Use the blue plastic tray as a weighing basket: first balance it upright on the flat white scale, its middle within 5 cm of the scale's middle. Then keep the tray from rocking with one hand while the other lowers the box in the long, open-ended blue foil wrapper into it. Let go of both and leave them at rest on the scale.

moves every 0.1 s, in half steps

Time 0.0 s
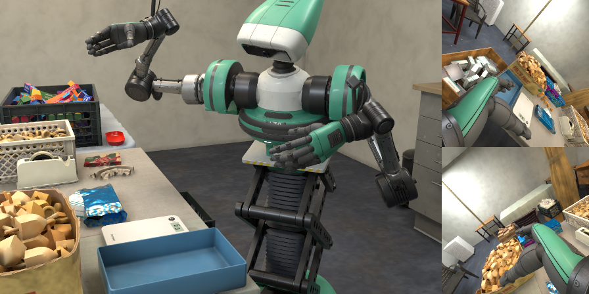C516 R425525588482534408402498519096t515488623i521606624m504606625r487607622l472604602e429568682 L536579529418527551547479586096t515512623i521394624m504394625r487393622l472396602e622625572

hold
Rt500499499i500502499
Rt500492497i500509496m500505498r500503499
Rt498485492i500517490m500512493r500509495l499505497
Rt500480487i500522484m500520486r500516490l499511492
Rt500484488i500517487m500515489r500517488l498518484
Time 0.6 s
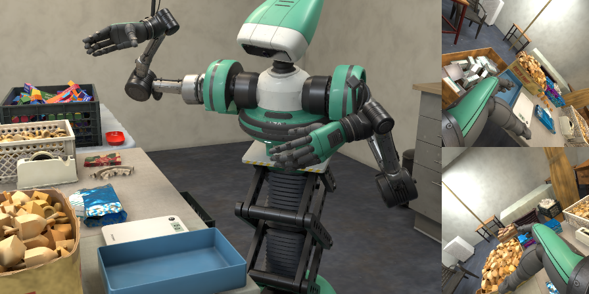C516 R425525588482534408402498519096t514474616i521620617m504618618r487615617l471609599e429568682 L536579529418527551547479586096t515512623i521394624m504394625r487393622l472396602e622625572

Rt499490490i500510490m500510491r500511491l499513487
Rt500496495m500506495r500507494
Rr500506495l499505494
Ri500500499 Lr500501500
R495502499493502492500m500501499 L497502499497502499500t500494501i500506501m500506500r500506500l500504502
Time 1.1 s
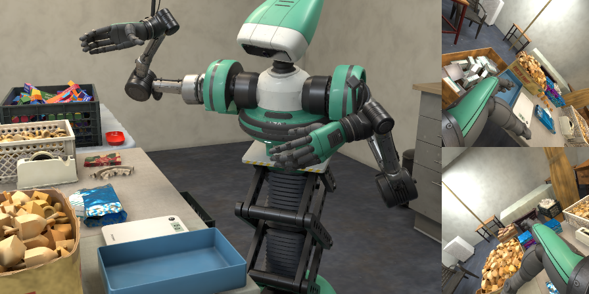C516 R425525588482534408402498519096t515464607i521630607m504630609r487630605l469625583e429568682 L536579529418527551547479586096t515512623i521394624m504394625r487393622l472396602e622625572

R488508495483506480500 L493506497492502498500t500489501i500511501m500512500r500512500l500509504
R477516493473510462500 L487510494485504495500t500488501i500512501m500512500r500512500
R468524489462514448500 L483514491482506492500t500487500i500512500m500512500r500512500l500504502
R460532487453520437500 L479516492478508490500t500488500i500511500m500512500r500512500l501506503
R452540486448524428500 L475520489473510490500t500489500i500510500m500511500r500511500l501510503
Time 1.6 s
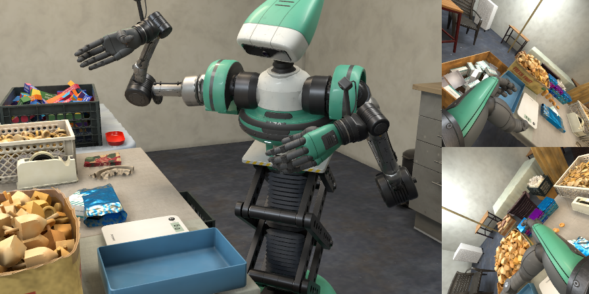C516 R418529586481515403410537523096t515464606i521630607m504630608r487631605l469626583e429574681 L533583528422538550550487586068t515494624i521412626m504411625r488411622l472405607e621623570

R450546490447528427500 L472526489471510490500t500494500i500502500m500502500r500506500l500510502
R449550493449532426500 L470528488468512489500t500499500i500501500m500501500r500501500l500504501
R450556497451536425500 L471530490468510489500t500498500i500502500m500501500r500501500l500503500
R452560498451538425500 L472528489468510489500t500490499i500507499m500505499l500502500
R454566501453540425500 L473530490470510488500t500498500i500501500m500501500
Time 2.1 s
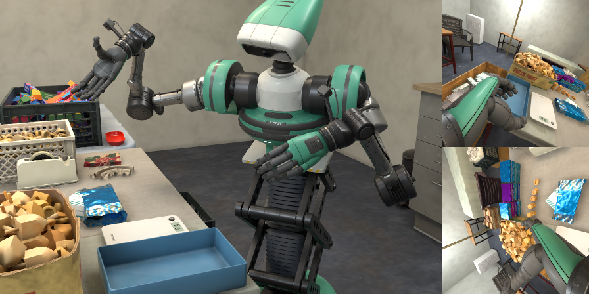C516 R406540584459493409454588514096t515464606i521630607m504630608r487631605l469626583e429586676 L526590525431556545557504582056t515488624i521418626m504417625r488417622l473415609e619621567

R458572504455542424500 L473530490470512488500t500491499i500504500m500504500
R462576506458544425500 L473530490468512489500t500505500i500498500m500500501
R465580507459548427500 L474532492468510489500
R468582509462550427500 L477532493468510489500m500499500
R474586511463552426500 L477534493468510489500
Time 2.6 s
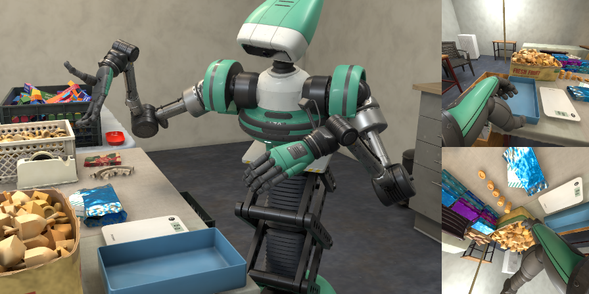C516 R393562587422504437523595478096t515464606i521630607m504630608r487631605l469626583e433600669 L519600521443575532567520571053t515487624i521419625m504419626r488418622l472416609e617620564

R479588512463552426500 L477534493470512488500
R485590514466554427500e528550481 L477534493470512488500
R490590515469556428500e527540491 L478534494468510489500
R495588515472560429500e528540488 L478536494468510489500
R499588514473562430500e527536495 L479538496468510489500
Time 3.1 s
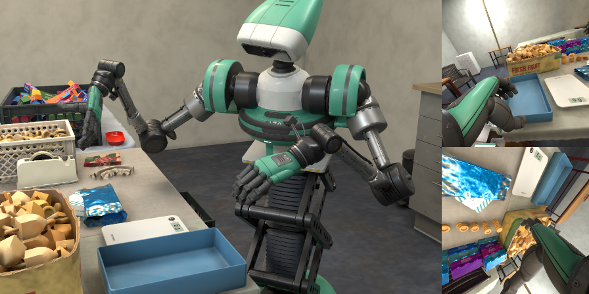C516 R389587591415545471551555435096t515464606i521630607m504630608r487631605l469626583e440613664 L514609519454587515576531557054t515488624i521419625m504419625r488418622l472416609e616620564

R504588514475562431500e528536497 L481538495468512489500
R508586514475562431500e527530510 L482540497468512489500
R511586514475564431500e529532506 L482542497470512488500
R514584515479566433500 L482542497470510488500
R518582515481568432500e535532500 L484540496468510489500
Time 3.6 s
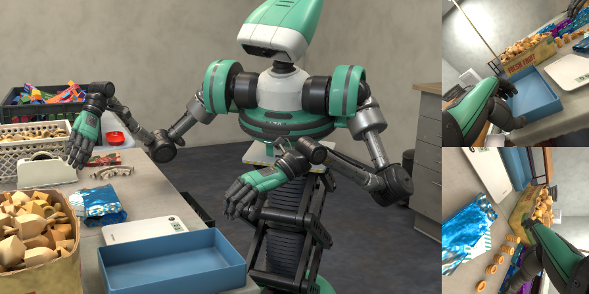C516 R392611596448585497525512404096t515464606i521630607m504630608r487631605l469626583e448622665 L509620517463593494585536539054t515488624i521419625m504419625r488418622l472416609e615620564

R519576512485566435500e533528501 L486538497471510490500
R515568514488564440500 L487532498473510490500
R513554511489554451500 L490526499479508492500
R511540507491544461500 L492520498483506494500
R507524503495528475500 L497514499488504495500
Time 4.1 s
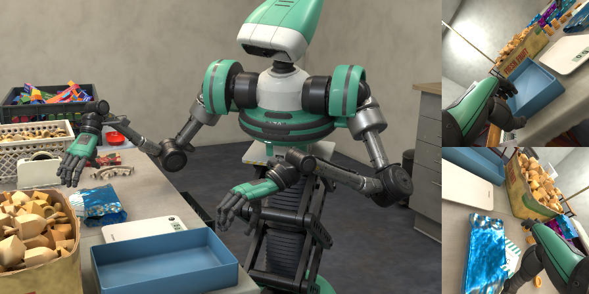C516 R398627598495600501477499403096t515464606i521630607m504630608r487631605l469626583e457629663 L507628516470592476590536524054t515488624i521419625m504419625r488418622l472416609e615621565

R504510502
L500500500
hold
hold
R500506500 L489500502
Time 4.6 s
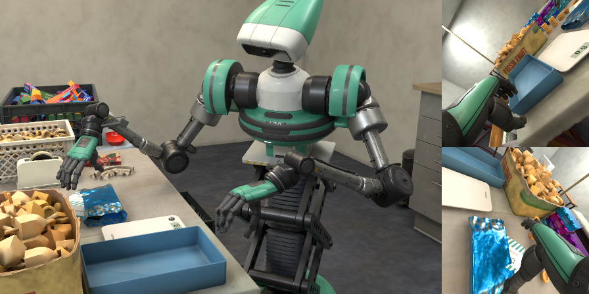C516 R399629599500600500472500404096t515464606i521630607m504630608r487631605l469626583e458629662 L506629515470592474591536523054t515488624i521419625m504419625r488418622l472416609e615621565

R501520502 L473500505
R502536503 L453506507
R502546503 L438514509t500499500i500501500m500501500l500501500
R503548501 L441530507500502500500t500497500r500503500l500503500
R503546501r500499501l500499501 L460546503t500492500i500504500m500502500r500506500l500506500
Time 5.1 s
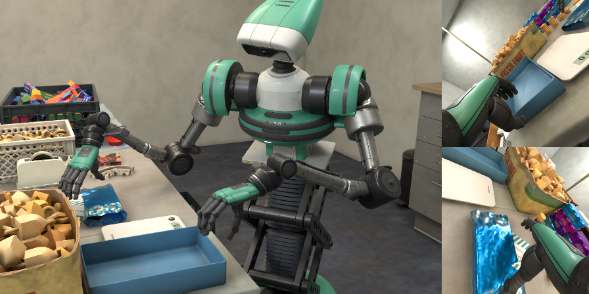C516 R399638599500600500472500404096t515464606i521630607m504630608r487631605l469626583e462632664 L495631517470592474591536522053t515487624i521419625m504419625r488419622l472417609e605622564

R501536502t500502502i500499501r500498501l501498502 L481554500t500497500i500503500m500503500r500502500l500502500
R501528502500500500500t500505504i500497502m500498501r500496503l501497504 L495546499t500500501i500501500m500502500r500504500l500504500
R501522502t500504504i500495504m500495504r500495504l501497504 L498534501t500496500i500503500m500502500r500505500l500504500
R501520502t500503504i500496504r500496504 L500528500t500498500m500503500r500503500l500503500
R500516500i500497503m500496504l501498503 L500520500t500495500i500505500m500505500r500503500l500503500
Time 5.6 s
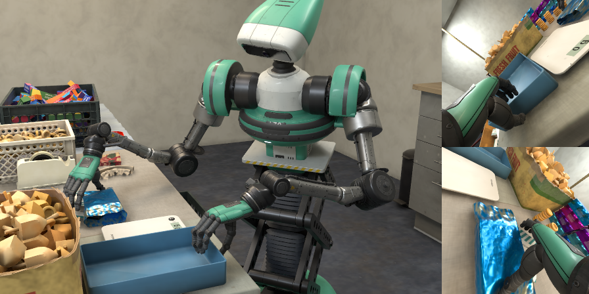C516 R399645599500600500472500404096t515468611i521625611m504626611r487626609l470622587e465634666 L492642517470592474591536522043t515481624i521424625m504423625r488426622l472424609e604625567

Rt501503501i500499500m500499500r500496503l501497504 Li500504500m500505500
Rt501500500i500499501m500499501r500499500l500499501 Lt500493499m500501500
Rt500502500i500498501r500496503l501497503 Lt500499500m500502500r500501500
Rt500505503i500496503m500498501r500497503l501498502 Lt500496500i500504500m500505500r500505500l500505500
Rt500503502i500497503m500496504r500495504l501495505 Li500504500r500505500
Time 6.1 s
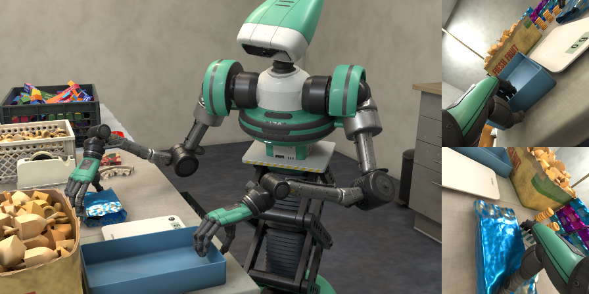C516 R399646599500600500472500404096t515471612i521622613m504624613r487622612l472617592e466634666 L492644517470592474591536522033t515477624i521428625m504428625r488428622l472427609e604625567

Rt500506505i500493506m500491507r500491506l500491507 Lt500496500i500504500m500505500r500505500l500505500
Rt500507505i500490507m500489508r500487508l500489509 Lt500496500i500504500m500505500r500505500l500505500
Rt500508505i500487508m500488508r500488506l500490507 Lt500496500i500504500m500505500r500505500l500505500
Rt500507504i500499500m500488506r500487503l500501499 Lt500496500i500504500m500505500r500505500l500505500
Rt500507503i500504497m500488503r500488501 Lt499496500i500504500m500505500r500505500l500505500
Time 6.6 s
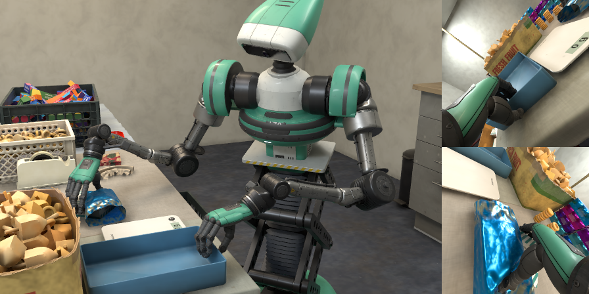C516 R399646599500600500472500404096t515481619i521612621m504609624r488606621l472605601e466634666 L492643517470592474591536522020t516470624i521435625m504437625r488437622l472435609e604625567

Rt500508503m500488501r500496501 Lt499496500i500504500m500505500r500505500l500505500
Rt500510504m500489500r500502501 Lt500496500i500504500m500505500r500505500l500505500
Rt500510503m500499500 Lt500501500i500504500m500505500r500505500l500505500
Rt500503501i500498501m500497501r500501500l500499501 Li500505500m500505500r500505500l500505500
Rt500511502i500494503m500493501 Li500505500m500505500r500505500l500505500
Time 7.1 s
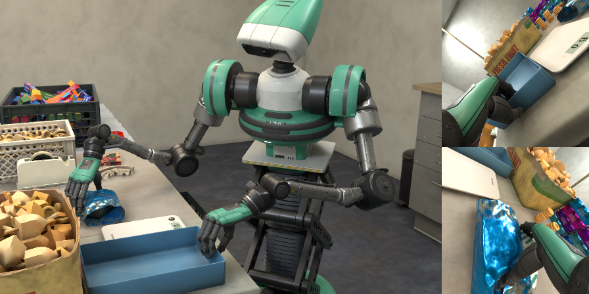C516 R399646599500600500472500404096t516487622i521617617m504604624r487604622l472610598e466634666 L492643517470592474591536522011t515469625i521441625m504444626r488444622l472443609e604625567

Rt500517503i500490504m500489501r500498500 Li500505500m500505500r500505500l500504500
Rt500519504i500491504r500498500l500499501 Li500505500
Rt499517503i500494502r500497501 Li500505500l501501500
Lt500493499i500502499m500502499l501501500
Rl500496503 Lt501486497i500505498m500503499
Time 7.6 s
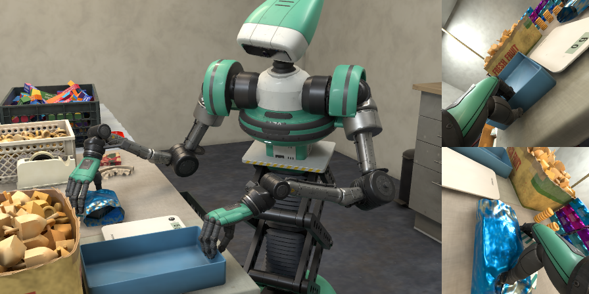C516 R399646599500600500472500404096t516492623i521609621m503604625r487604622l472609599e466634666 L492643517470592474591536522005t515469624i521448625m504449625r488449622l472446609e604625567

Rr500498500 Lt502480494i499507497m500505498r500502500l500501499
Rt499521504i500491504m501483500 Lt502480493i499509496m500506497r500504500l500502499
Rl500498501 Lt502481493i499510496m501507496r501504498
Rr501497501 Lr501505498
hold
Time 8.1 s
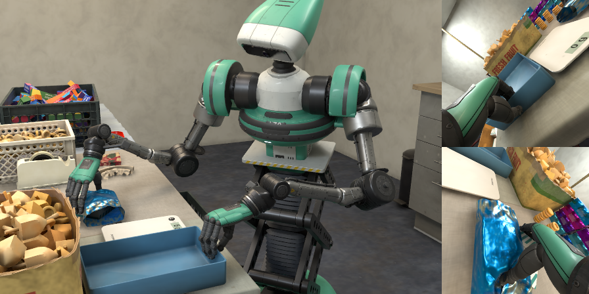C516 R399646599500600500472500404096t516489623i521610621m504604625r487604621l472604602e466634666 L492644517470592474591536522000t515464624i521449625m505451625r488451622l472447609e604625567

Rl500502499 Lm500507497r500503498l501501500
Lt501481493
R500500500 L500494500
R500496500l500498501 L504478502
R500490500 L508456505
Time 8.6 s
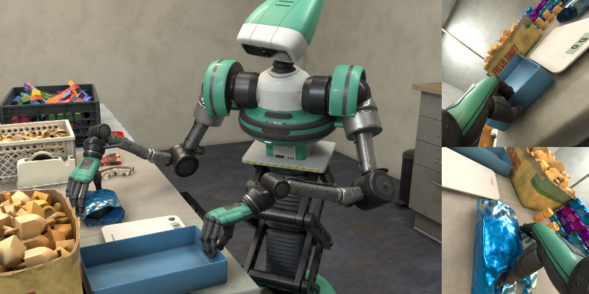C516 R399646599500600500472500404096t516489623i521610622m504604625r488604622l472605602e465634666 L492642517470592475591535522000t515465624i521449625m505451625r487451621l473448609e604625567

R500482500 L514432508501500502500
R500474500l500501499 L516420511501504502500
R501462502500496500500l500502499 L515432514501516502500
R501446502500492500500 L510454517501528502500
R501422497500486500500 L504474523499536503500
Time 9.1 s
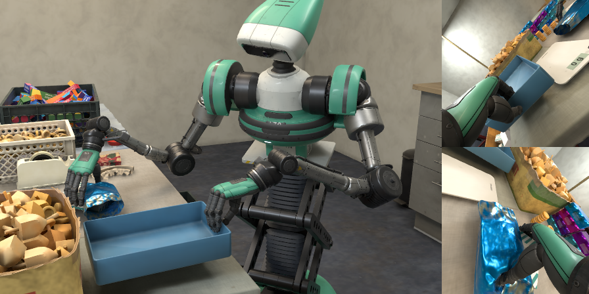C516 R399638599500600500474500403096t516489623i521609622m503604625r488604622l472606601e462632665 L496627520468592478593535513000t515465624i521449625m504451625r487451621l473448609e607620562

R505406492500482500500l500498501 L498488529499538503500
R516402484500478500500 L492498530501538502500
R527412475499476498500t500523504 L483506526501538502500
R530434468499470498500l500501499e454460493 L476508521501536502500
R530458468502464499500e456458508 L472510519501536502500
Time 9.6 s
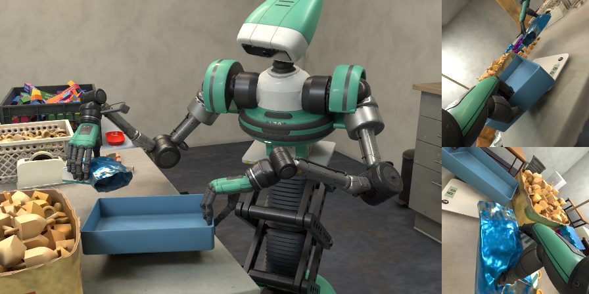C516 R404617594500600500494500400096t516489623i521609622m503604625r488604622l472605602e449623660 L493627527463592490592535483000t515465624i521449625m504451625r487451621l473448609e604617559

R532474467502460499500l500502499e462460514 L466510518499536503500
R535480465499462498500e466464509 L464512517499536503500
R534486463499464498500e469466507 L464512514499534503500
R532490467499468498500l500499501e474468504 L466510513501532502500t500481493r501501500
R524492474499474498500e480474502 L474508511501526502500
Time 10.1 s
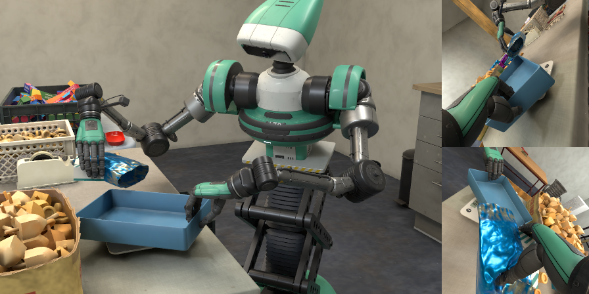C516 R412612586500600501527501404096t516489623i522608622m503604625r488604622l472607601e440613662 L484630531461592502582535455000t515465624i521449625m504451625r487451621l473448609e591614556

R516494484497482499500l500498501e488482503 L482504508501518502500
R509498492l500498501e495492503
L498498501499502503500
Rl500501499
hold
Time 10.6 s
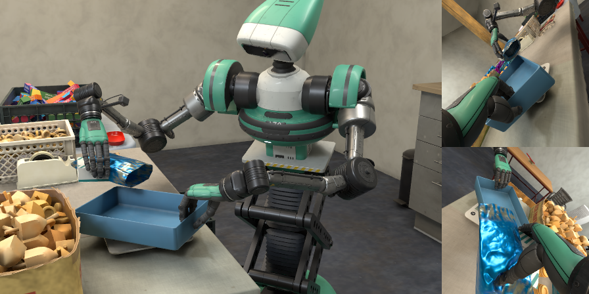C516 R414611583500600500534500406096t517489623i522608622m503604625r488604622l472605602e439611663 L481631532461592505578536449000t515465624i521449625m504451625r488451622l473447609e587612556

L500500500
R506500494500498500500e497496502 L498510501502500503500
R512500488l500501500e491490505 L497520502
R519500482500496500500e490486506 L497526502505502504500
R523500477500494500500e493490497 L497524502
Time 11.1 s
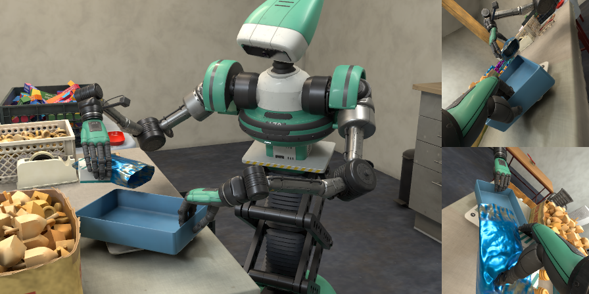C516 R416612581500600500536500407096t517489623i522608622m503604625r488604622l472607601e437609664 L481635533460591506577537449000t515465624i521449625m504451625r488451622l473447609e587614557

R529500471500494500500l500498501e497496488 L498522501
R532502467499494498500l500497502 L500520500
R533502466497494499500l500499501 L500512500501500502500
R533502466498492501500 L500504500500500500500t500486495i500507497m500505497
R533502466500492500500l500499501 Lt500496499i500502499m500501499r500501500
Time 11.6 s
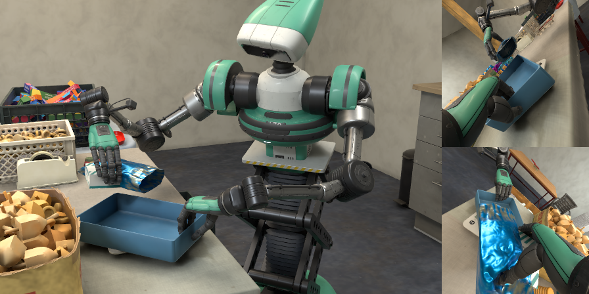C516 R424612573500600500541500409096t517489623i522608622m503604625r488604622l472605602e437609659 L480639533460591507577538449000t515465624i521449625m504451625r488451622l473447609e586615558

R533502466499494498500 Lt500501500i500499500m500499500r500499500l500499500
R533502466499494498500 Lt500501500i499499500m500499500r500498500l500498500
R533502466498494501500 Lt500501500i500498500m500498500r500497500
R531502466498494501500 Lt500502500i500497500m500498500r500497500l500497500
R532502467500494500500 L500498500499500498500t500506500i500492500m500492500r500492500l500492500
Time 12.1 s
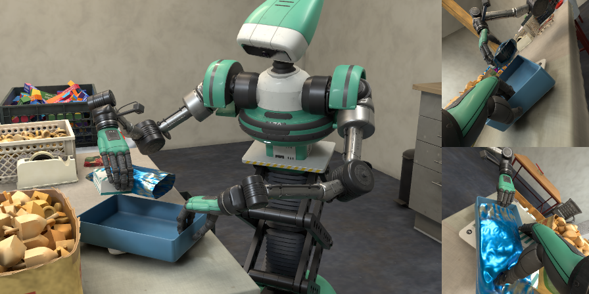C516 R432613564500600499546500411096t517489623i522608622m503604625r488604622l472605602e438609652 L480639533460591507577538449005t515467624i521446625m504448626r488448622l473445609e586615558

R533502466499492498500 Lt500510500i500488500m500485500r500484500l500490500
R533502466499492498500 L500498500498500497500t500507500i500489500m500488499r500487500l500489500
R533504466498494501500 L501500502t500502500m500492500l500492500
R532504467498494501500 L501498502498500497500t500492500i500503500m500505500r500506500l499505500
R532506467500494500500 Lt500491500i500504500m500504500r500506500l499505500
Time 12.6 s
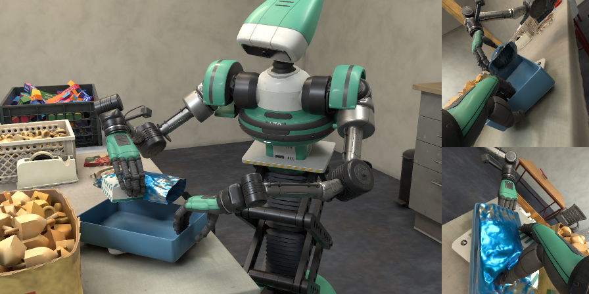C516 R440615555500600499552499414096t517489623i522608622m503604625r488604622l472605602e439610644 L480639533462592506578535448024t515474624i521434625m504435625r488435622l473434609e586614558

R530512468499494498500 L500498500m500505500r500506500l500505500
R528522472499494498500 Lt500494500i500504500m500505500r500506499l500506500
R522530478 Lt500495500r500506500
R513538487e515518498 Lt500495500i500504500m500505500r500506500l500506500
R508542493e515520505 Lt500495500i500504500m500505500r500505500l500505500
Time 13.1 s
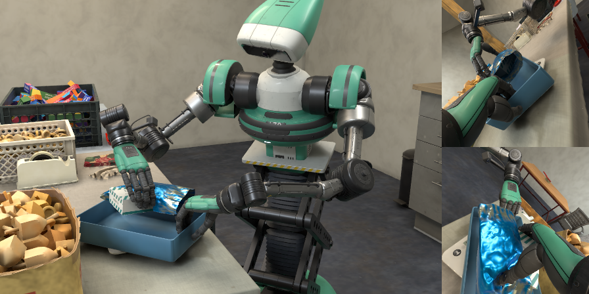C516 R446621549501600499555499416096t517489623i522608622m503604625r488604622l472605602e442612640 L480639533463593506578535448006t515464625i521441625m504444625r488445622l472444609e586614558

R504546500 Lt500495500i500504500m500505500r500506500l500506500
R503546501498500501500 Lt500500499i500504500m500505499r500506500l500501499
R501546502 Lt500500499i500505500m500501499r500500499
R500540500 Lt500497499i500502500m500501499r500501499l501499500
R500534500 Lt500487497i500503498m500502499r500502499
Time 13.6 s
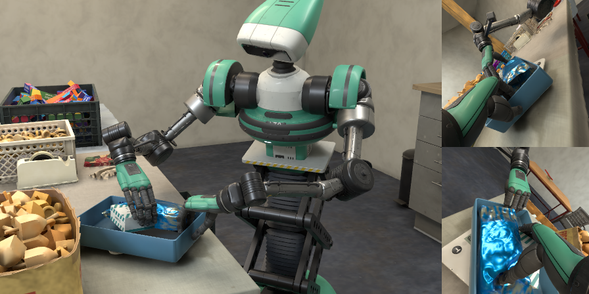C516 R447633548501600499555499416096t517489623i521607622m503604625r488604622l472605602e445616643 L480639533463593506578535448003t515464625i521445626m504448625r488449622l472446609e586614558

R501528502r500498500 Lt501480494i500507497m500505499r500502499
R500520500 Lt502476491i499510496m500506498r500503499l500502499
R500516500 Li499510496
R500514500r500497501
R501514502r500496501 Lm501506497
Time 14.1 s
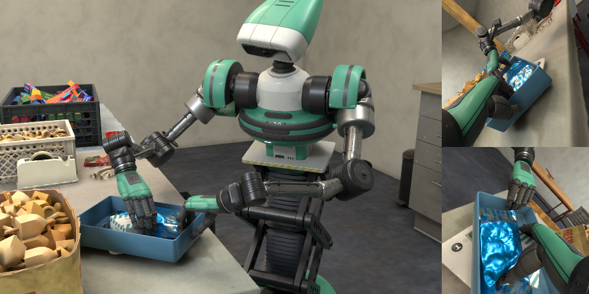C516 R447638548501600499555499416096t517489623i521607623m503604625r487605621l472605602e446618645 L480639533463593506578534448000t515461625i521445625m504448626r487449622l472447609e586614558

R501514502
R500512500r500497501
R498512501
R498512501
hold
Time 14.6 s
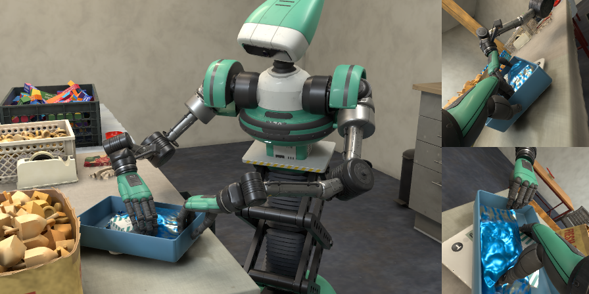C516 R447639548500600499555499416096t518489623i521607623m503604625r487605622l472605602e446618645 L480639533463593506578534448000t516461625i521445625m504448626r487449622l472447609e585614558

hold
hold
hold
hold
hold
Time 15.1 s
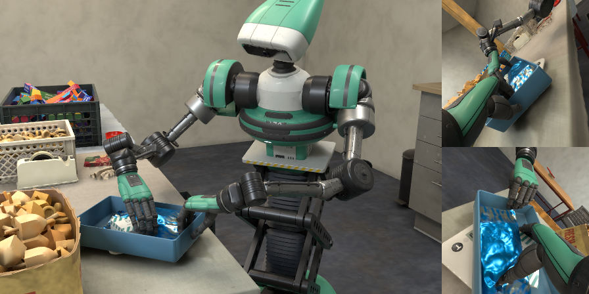C516 R447639548500600499555500416096t519488623i521607623m503604625r487605622l472605602e446618645 L480639533463593506578534448000t516461625i521445625m504448626r487449622l472447609e585614558

hold
hold
Lr501504498l501500500
hold
hold
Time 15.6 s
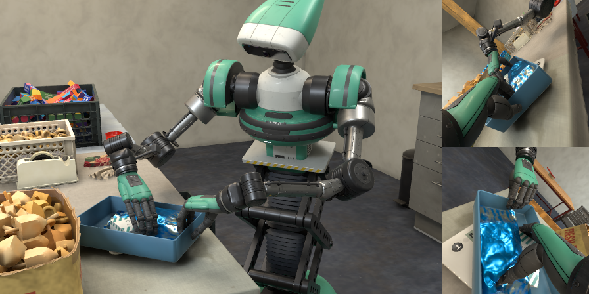C516 R447639548500600499555500416096t519488623i521607623m503604625r487605622l472605602e446618645 L480639533463593506578534448000t516461625i521445625m504448626r487450622l473446609e585614558

hold
hold
Rr501497501
hold
hold
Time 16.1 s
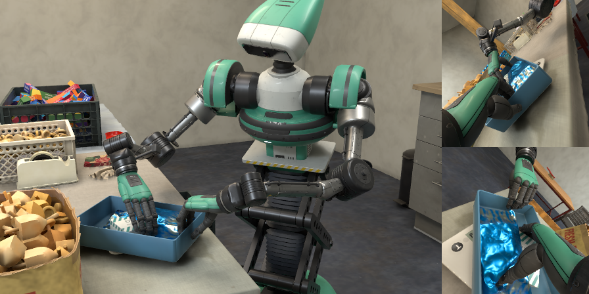C516 R447639548500600499555500416096t519488623i521606623m503604625r487606622l472605602e446618645 L480639533463593506578534448000t516460625i521445625m504448626r487450622l473446609e585614558

Rr500498501
hold
hold
hold
hold
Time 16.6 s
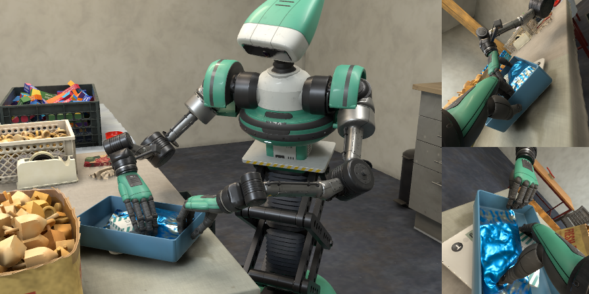C516 R447639548500600499555500416096t519488623i521606623m503604625r487606622l472605602e446618645 L480639533463593506578534448000t516460625i521445625m504448626r487450622l473446609e585614558

hold
hold
hold
hold
hold
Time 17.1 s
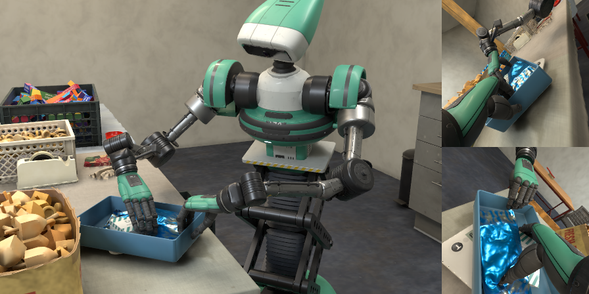C516 R447639548500600499555500416096t519488623i521606623m503604625r487606622l472605602e446618645 L480639533463593506578534448000t516460625i521445625m504448626r487450622l473446609e585614558

hold
hold
hold
hold
hold
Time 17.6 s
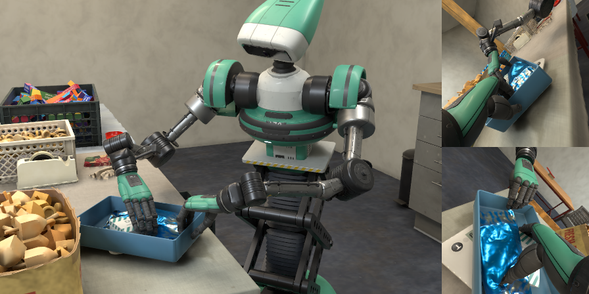C516 R447639548500600499555500416096t519488623i521606623m503604625r487606622l472605602e446618645 L480639533463593506578534448000t516460625i521445625m504448626r487450622l473446609e585614558

hold
hold
hold
hold
Ll499500500
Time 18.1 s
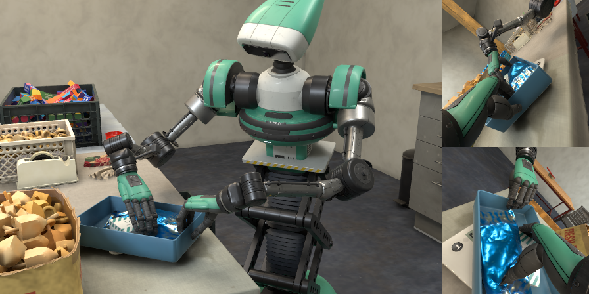C516 R447639548500600499555500416096t519488623i521606623m503604625r487606622l472605602e446618645 L480639533463593506578534448000t516460625i521445625m504448626r487450622l473446609e585614558

hold
hold
hold
hold
hold
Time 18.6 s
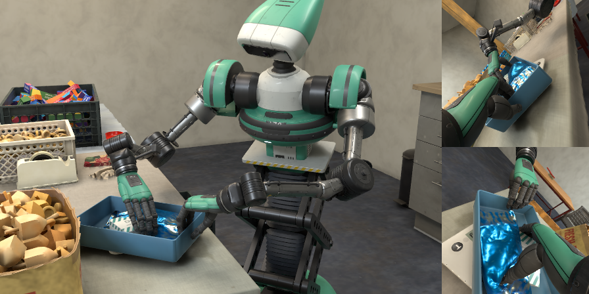C516 R447639548500600499555500416096t519488623i521606623m503604625r487606622l472605602e446618645 L480639533463593505578534448000t516460625i521445625m504448626r487449622l472446609e585614558

hold
hold
hold
hold
hold
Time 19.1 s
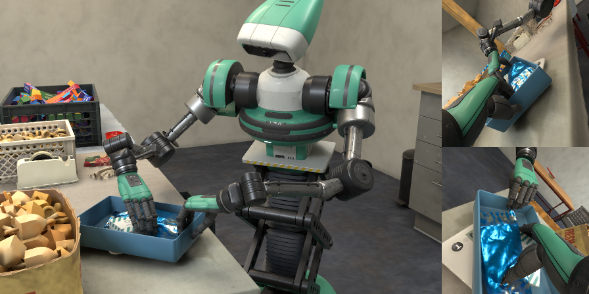C516 R447639548500600499555500416096t520488623i521606623m503604625r487606622l472605602e446618645 L480639533463593505578534448000t516460625i521445625m504448626r487449622l472446609e585614558

hold
hold
hold
hold
hold
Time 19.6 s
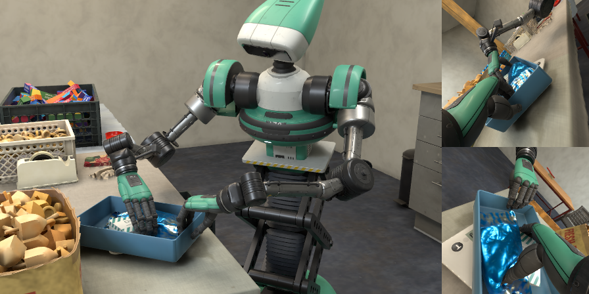C516 R447639548500600499555500416096t520488623i521606623m503604625r487607622l472606601e446618645 L480639533463593505578534448000t516460625i521445625m504448626r487449622l472446609e585614558

hold
hold
hold
hold
hold
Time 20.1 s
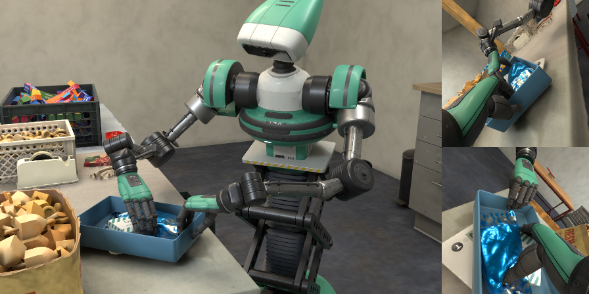C516 R447639548500600499555500416096t520488623i521606623m503605625r487607622l472606601e446618645 L480639533463593505578534448000t516460625i521445625m504448626r487449622l472446609e585614558

hold
hold
hold
hold
hold
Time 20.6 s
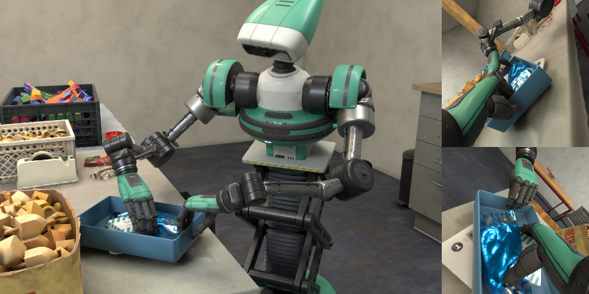C516 R447639548500600499555499416096t520488623i521606623m503605624r487607622l472606601e446618645 L480639533463593505578534448000t516460625i521445625m504448626r487449622l472446609e585614558

hold
R500500500500500500500
hold
Rl500498501
hold
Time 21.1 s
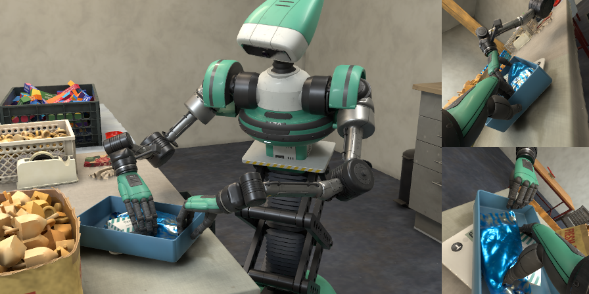C516 R447639548499600500555500416096t520487623i521606623m503605625r487607622l472606601e446618645 L480639533463593506578534448000t516460625i521445625m504448626r487450622l472446609e586614558

hold
R500498500500500500500l500499500
hold
Rl501500500
hold
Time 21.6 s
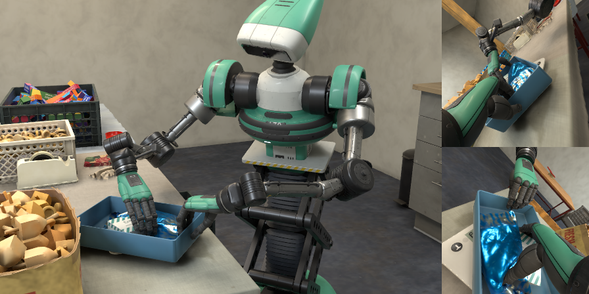C516 R447639548499600500555500416096t520487623i521606623m503605625r487607622l472606600e446618645 L480639533463593506578534448000t516460625i521445625m504448626r487450622l472446609e586614558

Rm501484501
Rt498516504i500498500m501490500r501500499l500502499
Rt497502500i500506497m501503497r501503497l499506496
Rt500490494i500512494m501512494r500509495l500507494
Rt496487492i500512494m501513494r500506496
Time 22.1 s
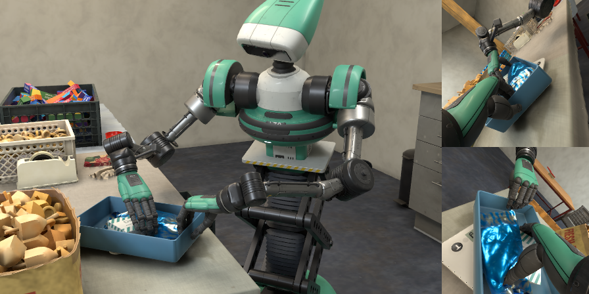C516 R447639548499600500555500416096t518487622i521611620m504609622r488611619l472612597e446618645 L480639533463593506578534448000t516460625i521445625m504448626r487450622l472446609e586614558

Rt497486491m500511495r500509495l500504496
Rt496493495m500504498r500505497l499503497
Rt499499499
Rl499503497 Lt501483493i500508497m500505497l501501500
R499490503499500498500i500499500 Lt500493498i500503499m500502499r500501499l500501500
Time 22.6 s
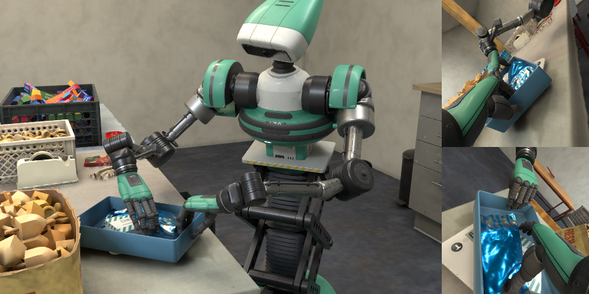C516 R447639548499600500555500416096t515475615i521619616m504619617r488619614l473612596e446618645 L480639533463593506578534448000t516461625i521444625m504448626r487450622l472447609e586614558

R499476503 Lt500501500i500499500m500499500r500499500l500499500
R498450501 Lt500501500m500499500l500498500
R498428501 Lt500502500i500498500m500498500r500498500l500497500
R500412512 Lt500502500i500498500m500498500r500497500l500497500
R502410527 L500498500t500504500i500495500m500494500r500494500l500494500
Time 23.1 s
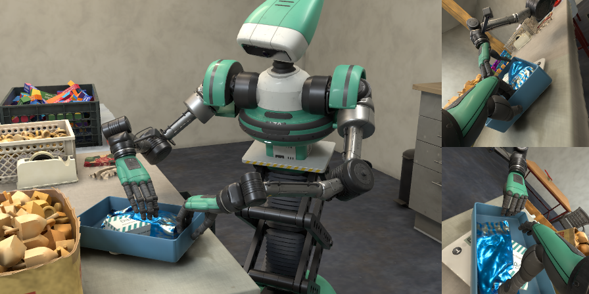C516 R447626549500600499555499416096t515475615i521618616m504619617r488619614l473613596e443614642 L480639533463593506578535448005t516463625i521442626m504445626r487447622l472444609e586614558

R502418550 L501480502t500509500i500490500m500488500r501490500l500488500
R503430568 L503458501t500513500i500486500m500485500r501486500l498486500
R505448576l499503497e487496545 L511430498i500491500l499488500
R506462573e493500546 L519410496r500491500l501493500
R505474560e495500538 L533406490m500498499
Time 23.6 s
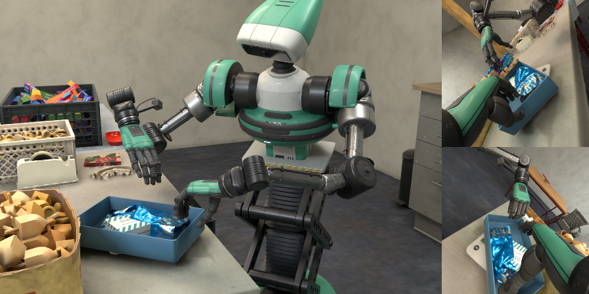C516 R448610565500600498555499416096t515475615i521618616m504619617r488619614l473613596e439611651 L482627532462593505578535448033t516477625i521429626m504429626r488431622l471427609e587610555

R502482543 L546418484
R501490525 L549442485
R501496509 L541460487
L524482493
L510492497
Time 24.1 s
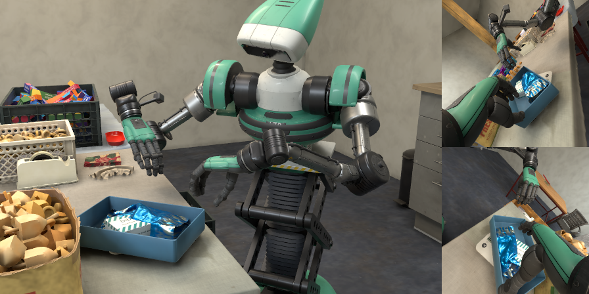C516 R448607571500600499555499416096t515475615i521618616m504619617r488619614l473613596e438611655 L492613529463593505578535448034t515477625i521429626m504429625r488429622l473426609e593607551

hold
hold
hold
hold
hold
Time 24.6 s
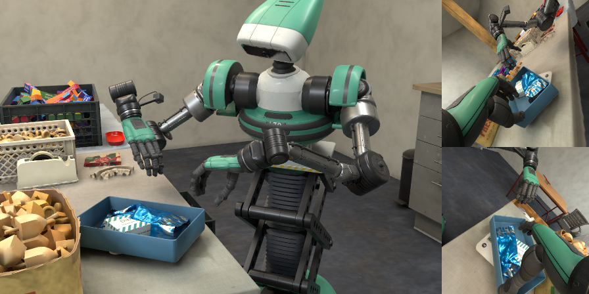C516 R448607571500600499555499416096t515475615i521618616m504619617r488619614l473613596e438611655 L492613529463593506578535448034t515477625i521429626m504429625r488429622l473426609e593607551

hold
hold
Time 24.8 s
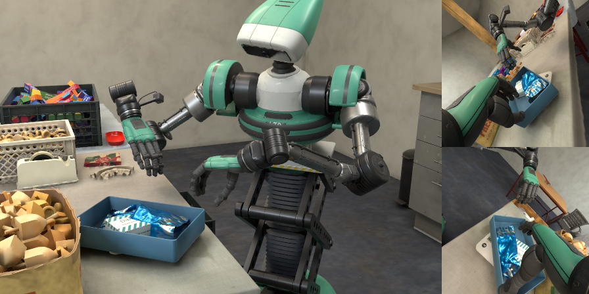C516 R448607571500600499555499416096t515475615i521618616m504619617r488619614l473613596e438611655 L492613529463593506578535448034t515477625i521429626m504429625r488429622l473426609e593607551

hold
hold
hold
hold
L500500500
done
